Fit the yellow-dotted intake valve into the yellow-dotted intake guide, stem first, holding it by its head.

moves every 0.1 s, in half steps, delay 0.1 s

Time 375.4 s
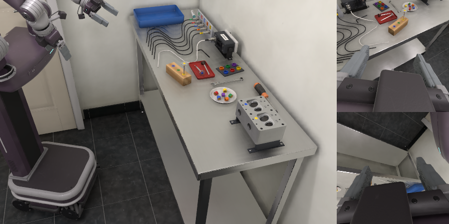C540 R387664539511593536417489555094e324571523 L429667624583550476466511407094e354576621

hold
B502498503
L500498500 B508493509
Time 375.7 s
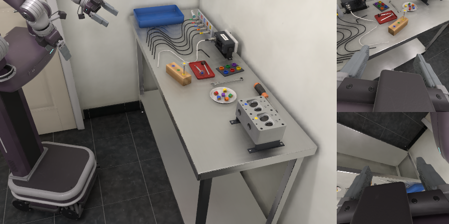C540 R387664539511593536417489555094e324571523 L429667624583550476466511407094e354576621

R501500498 B517486518
B526478527
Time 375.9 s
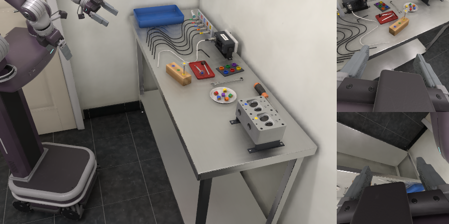C540 R389664539511593536416490553094e328571520 L429667624584550478468511406094e355576619

B533472536
B540467544
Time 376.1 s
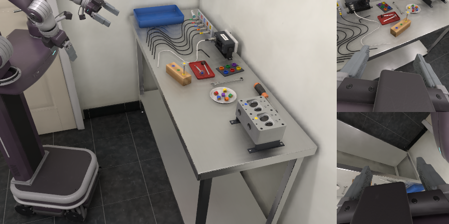C540 R397664535509593536413489548094e336571513 L433667622585550482473511404094e359576614

B546463550
B550459554
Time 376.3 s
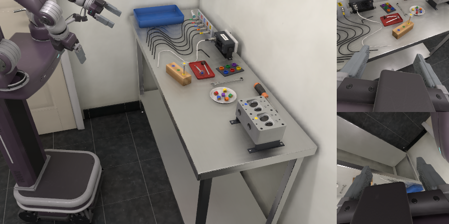C540 R407664531506593537410489542094e348571505 L437667620586550488480511403094e363576607

B553458556
B555457558
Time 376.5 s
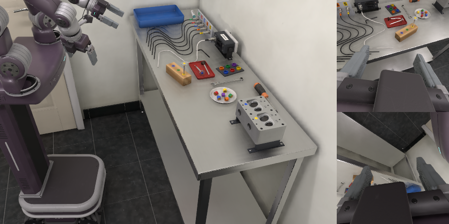C540 R420664527503593537407489534094e362571497 L441667619587550495488511401094e369576600

B554457558
B552458556
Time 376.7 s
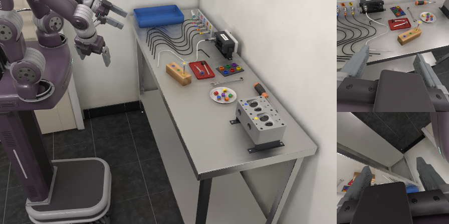C540 R430664525501593537405489528094e370571493 L446667618587550501494511401094e373576596

B548461552
B543465547
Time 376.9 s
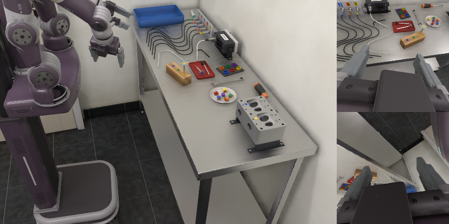C540 R442664523497593537403489521094e386571487 L451667617586550508502511401094e380576589

L497500503 B537470540
B530475532
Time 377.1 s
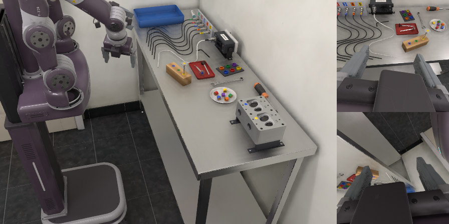C540 R455664522494593537401489513094e405571481 L456667617585550515510511401094e389576582

B522481524
B513489515
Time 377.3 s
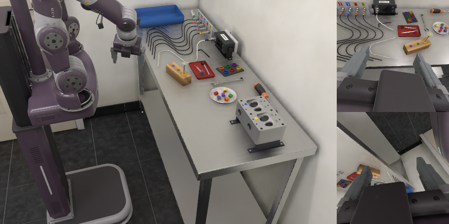C540 R461664522493593537401489509094e412571479 L458667617585550518514511402094e392576580

hold
hold
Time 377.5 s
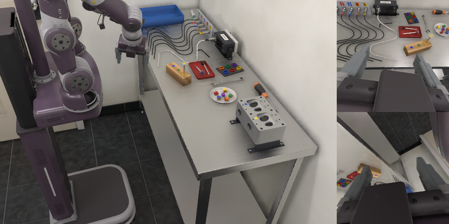C540 R462664522492593537401489508094e414571478 L459667617584550519515511402094e393576579

hold
hold
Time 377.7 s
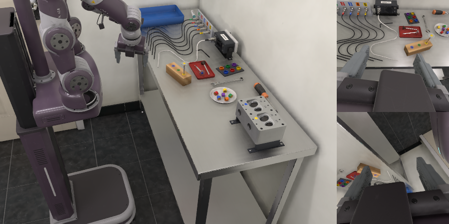C540 R461664523493593537401489508094e414571478 L457667617585550519515511402094e393576579

hold
hold
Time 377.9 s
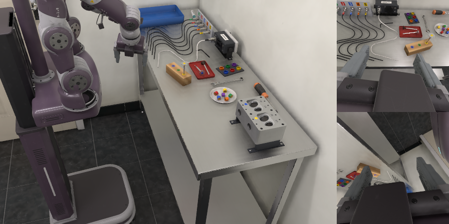C540 R461664523493593537401489508094e414571478 L458667617585550518515511402094e393576579

hold
hold
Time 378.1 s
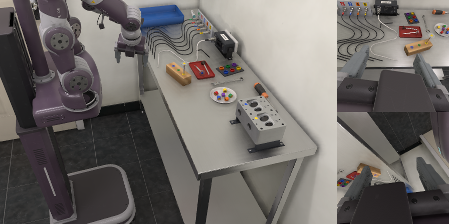C540 R462664523493593537401489508094e414571478 L458667617585550519515511402094e393576579

R520504514498478490468
R542508529497456478500
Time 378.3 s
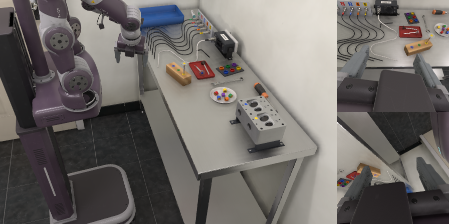C540 R463664524493593536400492503080e416571479 L458667617585550519515511402094e393576579

R561512541496440472500
R568516546495430468500
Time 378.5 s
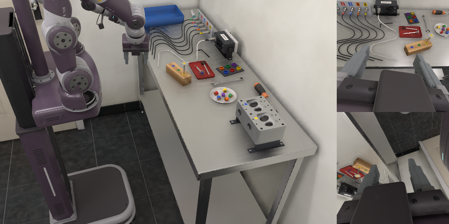C540 R469666528495594533402501482062e422571482 L458667617585550519515511402094e393576579

R570518551494426466500
R568518554494424466500
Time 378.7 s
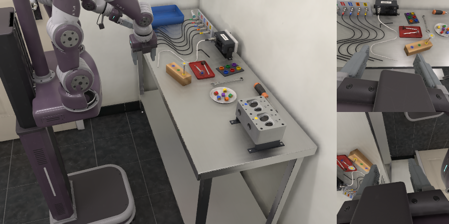C540 R476668533498596529411511456062e429572487 L458667617585550519515511402094e393576579

R567520556494424466500
R567522558494424466500
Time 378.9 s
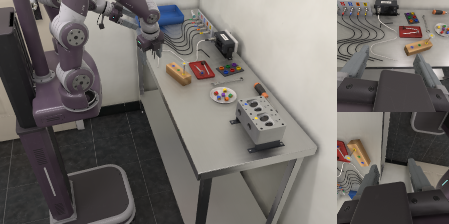C540 R483670539501596526428519433062e436574492 L458667617585550519515511402094e393576579

R566522561492424467500
R564522561492424467500
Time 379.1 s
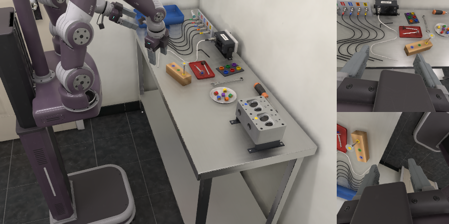C540 R490672546505597524451524416062e441577497 L458667617585550519515511402094e393576579

R560524564493424469500
R560526564491424469500
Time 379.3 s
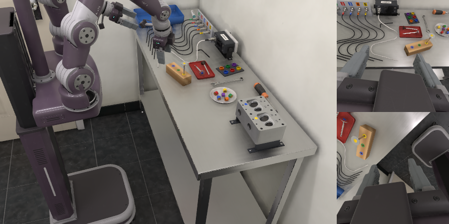C540 R496675552509597523478525406062e446580503 L458667617585550519515511402094e393576579

R559528566490424467500
R555528567490424467500
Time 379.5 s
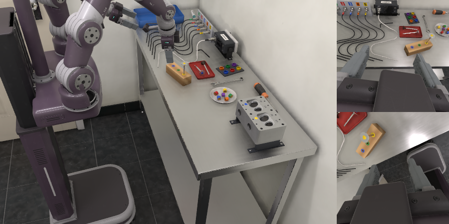C540 R503678559514597522507521403062e451585508 L458667617585550519515511402094e393576579

R553528568489424470500
R549528569489424470500
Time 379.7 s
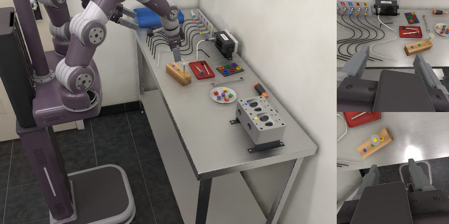C540 R507681565517596522529517406062e453587511 L458667617585550519515511402094e393576579

R543528562489432472500
R535524551490444476500
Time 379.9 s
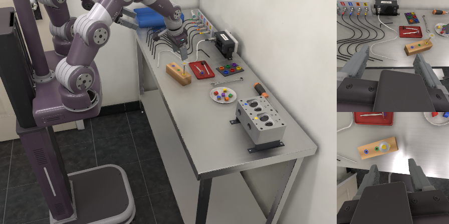C540 R513685573521595523559506419062e458594518 L458667617585550519515511402094e393576579

R519512530494466485500
R507502511
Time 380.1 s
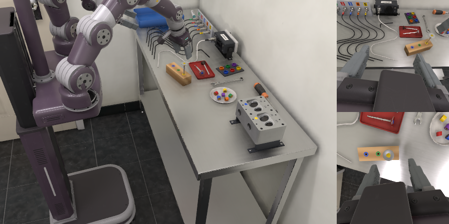C540 R515687577523595523570500428062e459597521 L458667618585550518515511402094e393576579

hold
R499496496501500498500
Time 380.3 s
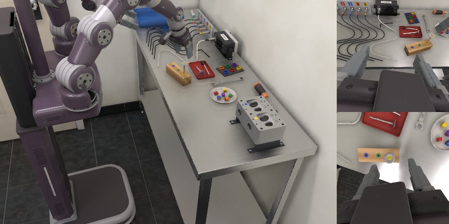C540 R516687578524594523570500429062e459597521 L458667617585550518515511402094e393576579

hold
R500498498
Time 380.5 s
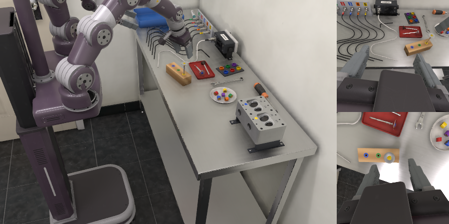C540 R516686577524594524571500429062e459597521 L458667617585550518515511402094e393576579

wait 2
R497496497
hold
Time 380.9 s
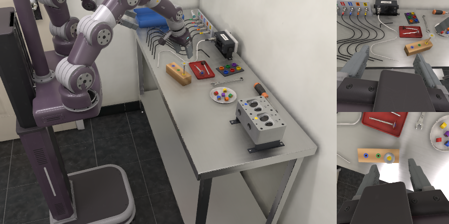C540 R516687577524594524570500429062e459597521 L458667617585550518515511402094e393576579

hold
hold
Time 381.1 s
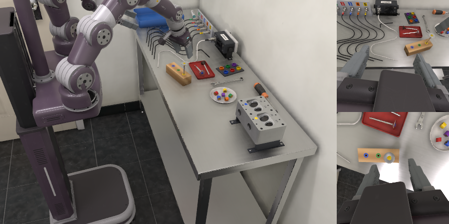C540 R515686577525594524570500429062e459597521 L458667617585550518515511402094e393576579

R499516506
R500536516500498500500
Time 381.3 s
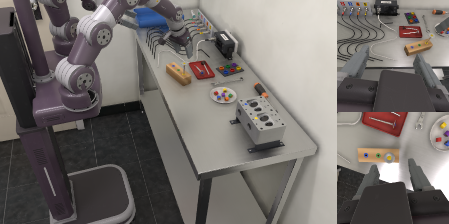C540 R516687578525594524570500429062e459598522 L458667617585550518515511402094e393576579

R503552522500496500500
R505556521
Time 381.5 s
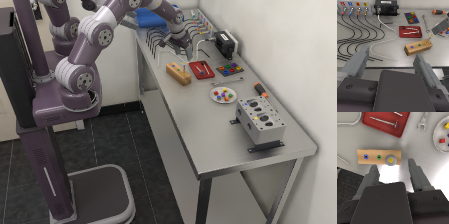C540 R516691580524594524571500430062e460600523 L458667617585550519515511402094e393576579

R506548515
R506536509
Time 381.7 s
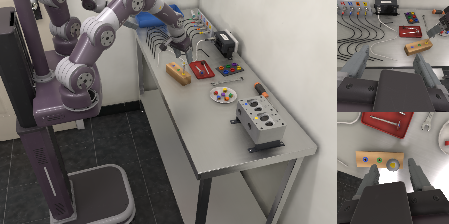C540 R517699583524594524572500430062e463606527 L458667618585550518515511402094e393576579

R505524505
R505514503
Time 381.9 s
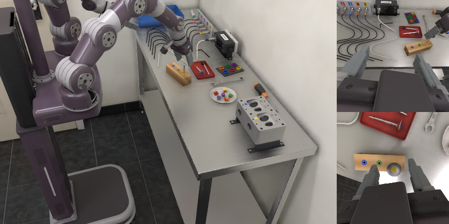C540 R517702583524594524572500430062e464608528 L458667617585550518515511402094e393576579

R502506500
R500500498
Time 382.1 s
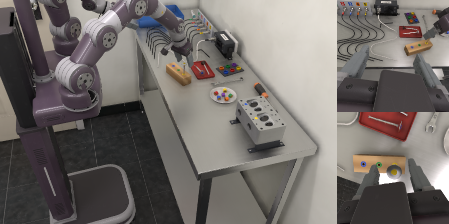C540 R518703584524594524572500430062e464609528 L458667617585550518515511402094e393576579

hold
hold
R500498498500500500460
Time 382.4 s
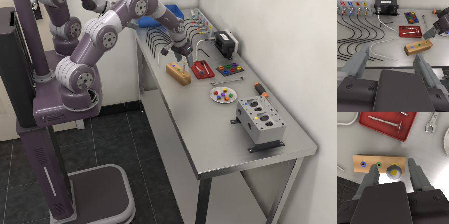C540 R518703584524594524572500430062e464609528 L458667617585550518515511402094e393576579

R500498498500500500460
R499498496500500500460
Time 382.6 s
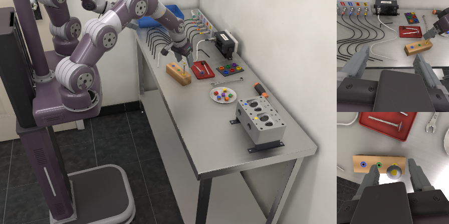C540 R518703584524594524572500430062e464609528 L458667617585550518515511402094e393576579

R497498497502500500467
R498494499
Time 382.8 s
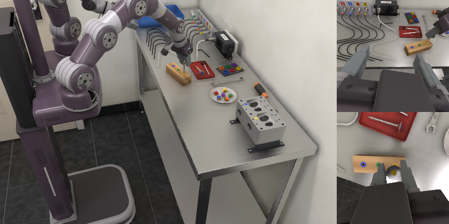C540 R518703584524594524572500430031e464609528 L458667617585550518515511402094e393576579

R500476498
R500454498
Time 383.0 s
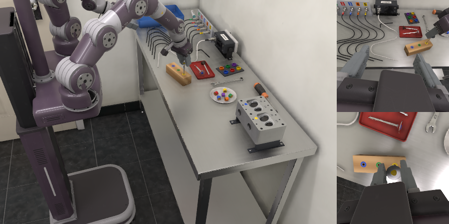C540 R518702584524594525572500430031e464609528 L458667617585550518515511402094e393576579

R497434497500498498500
R496418493499494496500
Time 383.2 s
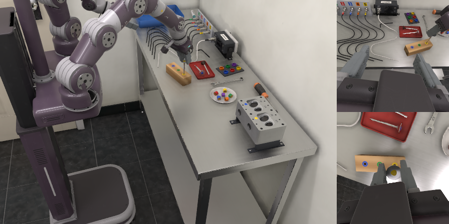C540 R518698584524594525572500430031e463606527 L458667618585550518515511402094e393576579

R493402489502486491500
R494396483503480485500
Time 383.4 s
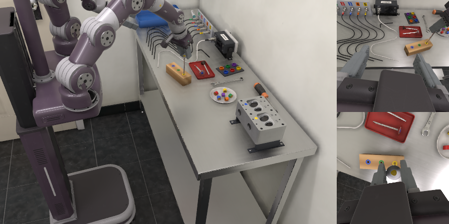C540 R517688583526593526574498433031e459599523 L458667618585550518515511402094e393576579

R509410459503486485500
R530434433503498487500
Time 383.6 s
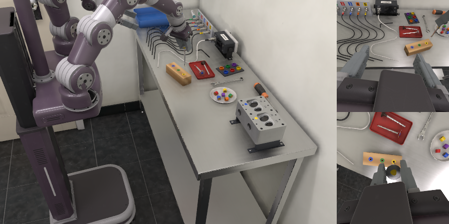C540 R517677581529591529578494438031e456593518 L458667617585550518515511402094e393576579

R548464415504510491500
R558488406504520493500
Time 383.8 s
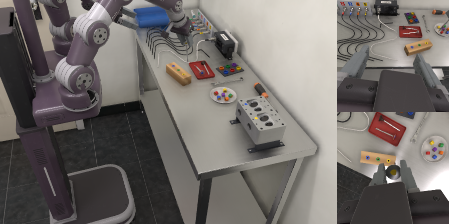C540 R520672576532590530578493438031e456591515 L458667618585550518515511402094e393576579

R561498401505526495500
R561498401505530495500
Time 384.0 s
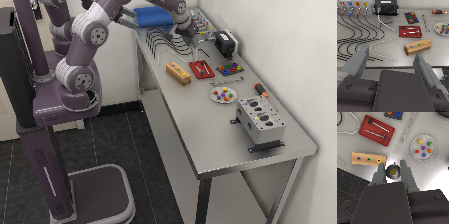C540 R526671566536588529574492433031e456589510 L458667617585550518515511402094e393576579

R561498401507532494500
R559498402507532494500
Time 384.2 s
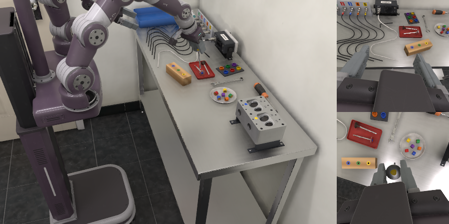C540 R534671554542587527564493424031e459588504 L458667617585550518515511402094e393576579

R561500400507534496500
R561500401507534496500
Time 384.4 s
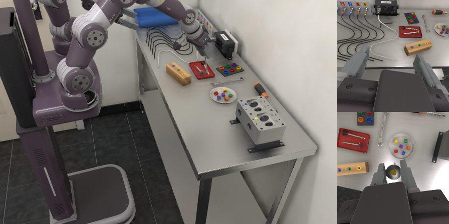C540 R539671546545586525558494418031e459588502 L458667617585550518515511402094e393576579

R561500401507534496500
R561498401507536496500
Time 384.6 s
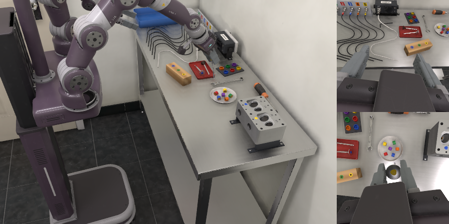C540 R545671536548585522547496412031e462588499 L458667617585550518515511402094e393576579

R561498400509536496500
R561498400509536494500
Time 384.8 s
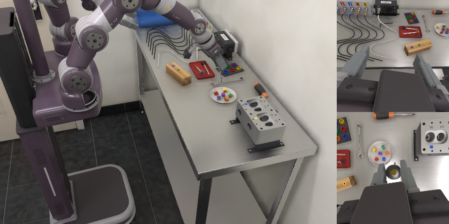C540 R553671523552583517533499406031e466590494 L458667617585550518515511402094e393576579

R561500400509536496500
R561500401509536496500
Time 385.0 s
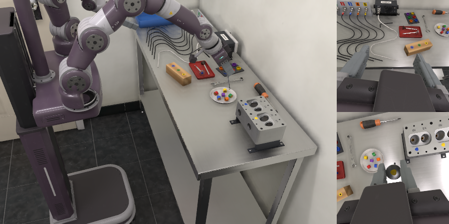C540 R560671513556582514521502402031e469592490 L458667617585550518515511402094e393576579

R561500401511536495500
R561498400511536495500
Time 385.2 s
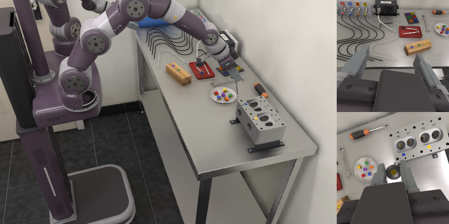C540 R565671506557581511512505401031e471593489 L458667617585550518515511402094e393576579

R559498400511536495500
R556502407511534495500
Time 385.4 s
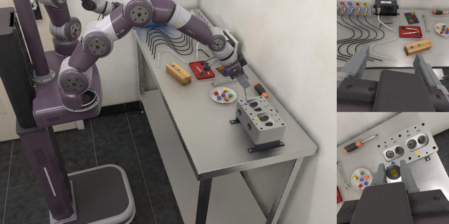C540 R573671493559580506496510401031e476597483 L458667617585550518515511402094e393576579

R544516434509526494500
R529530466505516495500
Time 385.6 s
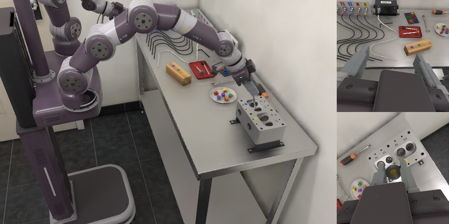C540 R577671485560580503487513402031e478599481 L458667617585550518515511402094e393576579

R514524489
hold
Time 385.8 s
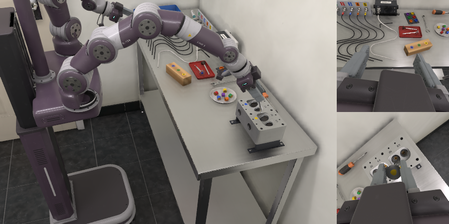C540 R581675481562579501481516403031e481604480 L458667617585550519515511402094e393576579

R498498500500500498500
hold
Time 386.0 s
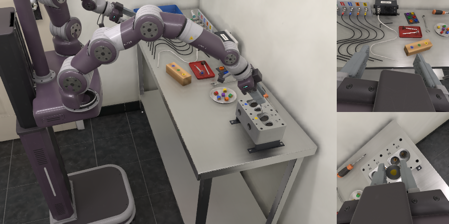C540 R582676481562578500481516403031e481604480 L458667617585550519515511402094e393576579

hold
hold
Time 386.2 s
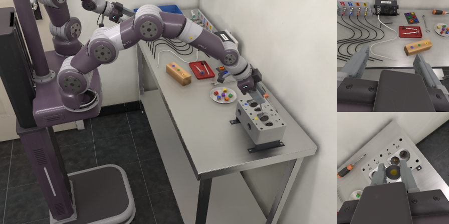C540 R581676481563578500481516403031e481604480 L458667617585550519515511402094e393576579

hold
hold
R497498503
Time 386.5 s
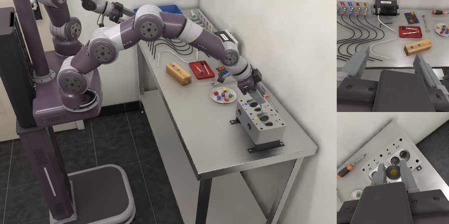C540 R582676481563578500481516403031e481604480 L458667617585550519515511402094e393576579

hold
hold
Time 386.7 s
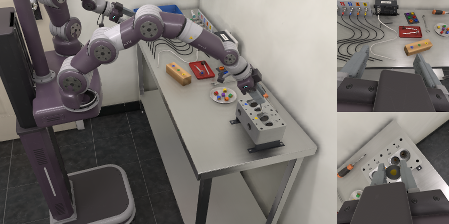C540 R581676481563578500481516403031e481604480 L458667617585550519515511402094e393576579

hold
R507510496
R515522494
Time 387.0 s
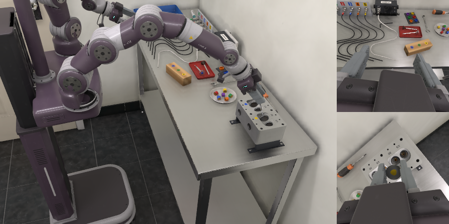C540 R582676481563578500481516403031e482605480 L458667617585550519515511402094e393576579

R516532498
R513530501
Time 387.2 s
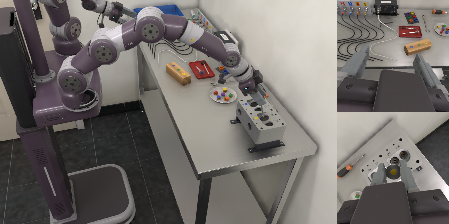C540 R583678481562578500481516403031e483606480 L458667617585550519515511402094e393576579

R507524503
R503516503
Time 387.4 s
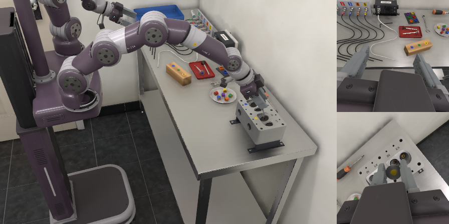C540 R585683481562578500481516403031e485610480 L458667617585550519515511402094e393576579

R500506502
hold
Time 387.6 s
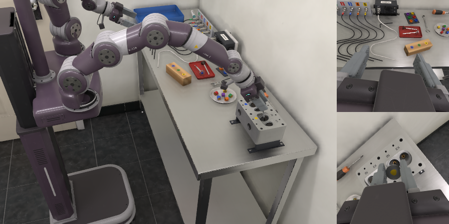C540 R585684481562578500481516403031e486611480 L458667617585550519515511402094e393576579

hold
hold
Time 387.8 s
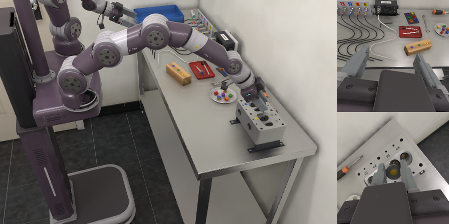C540 R586685481563578500481516403031e486611480 L458667617585550519515511402094e393576579

R500500500
R500504500
R500506500
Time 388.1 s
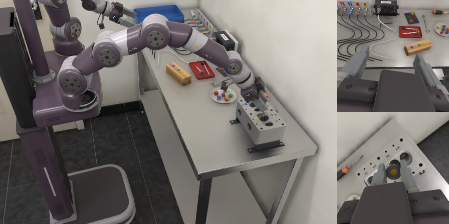C540 R586685481562578500481516403031e486612480 L458667617585550519515511402094e393576579

R502508500
R502508501
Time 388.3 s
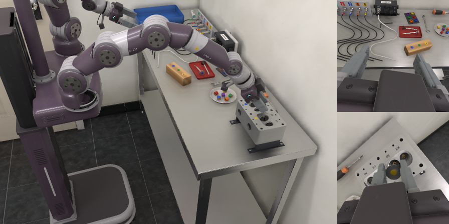C540 R586686481562578500481516403031e487612480 L458667617585550519515511402094e393576579

R502508501
R500504500
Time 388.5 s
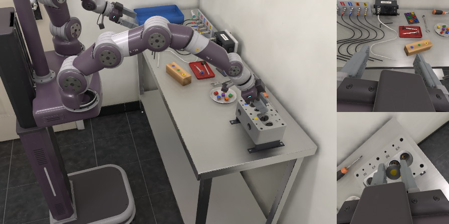C540 R587687481563578500481516403031e487613480 L458667617585550519515511402094e393576579

hold
hold
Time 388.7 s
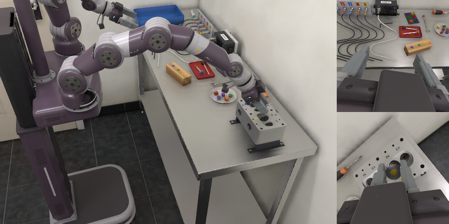C540 R587688482563578500481516403031e487614480 L458667617585550519515511402094e393576579

hold
R500506502
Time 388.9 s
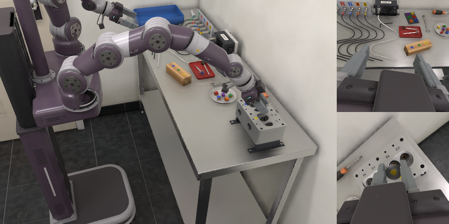C540 R587688481563578500481516403031e487613480 L458667617585550519515511402094e393576579

R504516501
R509528502
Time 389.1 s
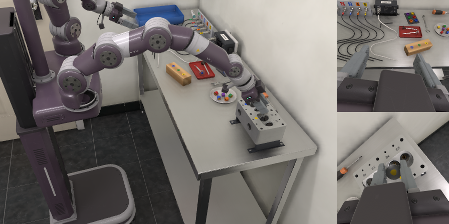C540 R587688482563578500481515403031e488614480 L458667617585550519515511402094e393576579

R513540503
R515552505
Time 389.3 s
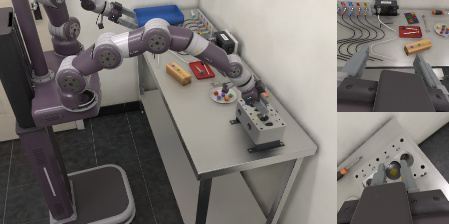C540 R587688482564577500481516403032e488615480 L457667617585550518515511402094e393576579

R515554505
R511530502
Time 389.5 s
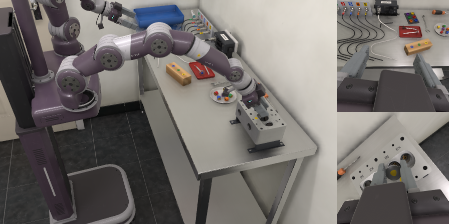C540 R589694482563578501481516403031e490618481 L458667617585550518515511402094e393576579

R502508501
hold
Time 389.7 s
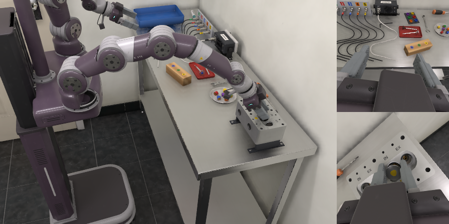C540 R590696482562578500481516403031e491621481 L458667617585550519515511402094e393576579

hold
R500498500500500500519
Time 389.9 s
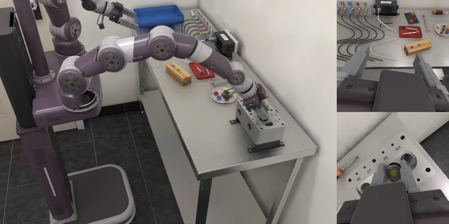C540 R590696482562578500481516403031e491621481 L458667617585550519515511402094e393576579

hold
hold
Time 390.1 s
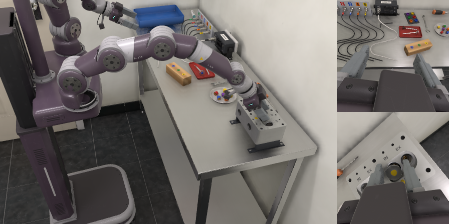C540 R590696482562578500481516403050e491621481 L458667617585550519515511402094e393576579

hold
R496492499
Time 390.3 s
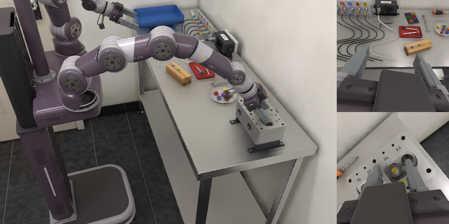C540 R590696482562578500481516403050e491621481 L458667617585550519515511402094e393576579

R489474496
R481452496
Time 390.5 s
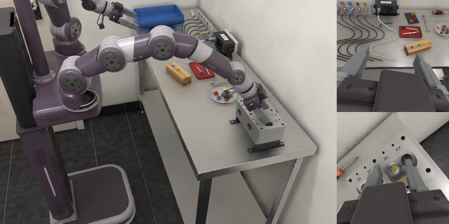C540 R589694482562578500481516403050e490619481 L458667617585550519515511402094e393576579

R470434495
R464424494
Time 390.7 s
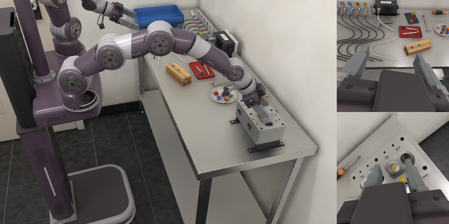C540 R587688482563578500481516403050e487613480 L458667617585550519515511402094e393576579

R464428494500500500500
R468442495
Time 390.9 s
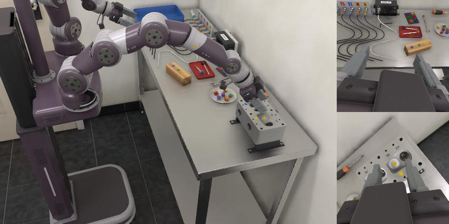C540 R583680481563578500481516403050e483607480 L458667617585550519515511402094e393576579

R481466498
hold
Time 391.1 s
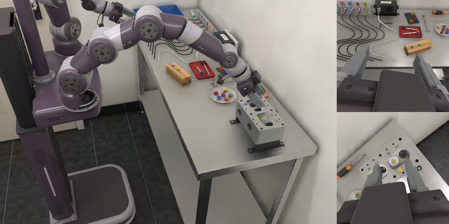C540 R581676481563578500481516403050e482604480 L458667617585550519515511402094e393576579

hold
hold
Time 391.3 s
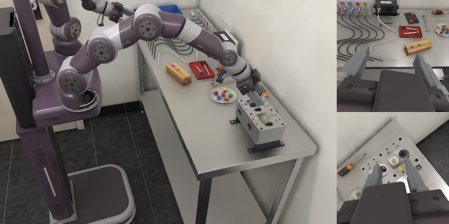C540 R581676481563578500481516403050e481603480 L458667617585550519515511402094e393576579

hold
hold
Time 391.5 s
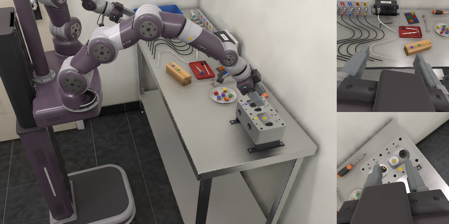C540 R581676481563578500481516403050e481603480 L458667617585550519515511402094e393576579

hold
hold
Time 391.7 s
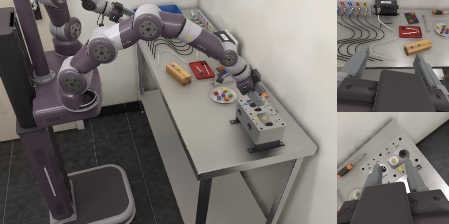C540 R581676481563578500481516403050e481603480 L458667617585550519515511402094e393576579

hold
hold
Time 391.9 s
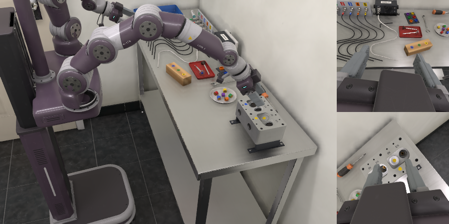C540 R581676481563578500481516403050e481603480 L458667617585550519515511402094e393576579

hold
hold
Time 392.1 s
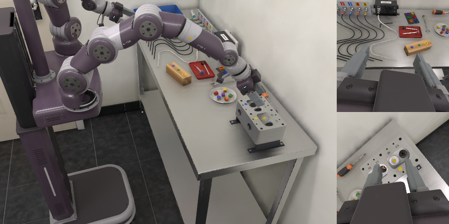C540 R581676481563578500481516403050e481603480 L458667617585550519515511402094e393576579

hold
hold
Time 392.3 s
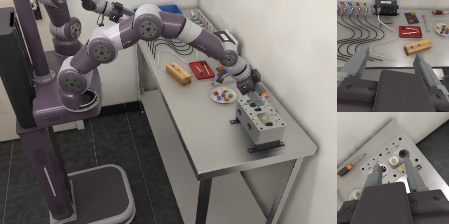C540 R581676481563578500481516403050e481603480 L458667617585550519515511402094e393576579

done
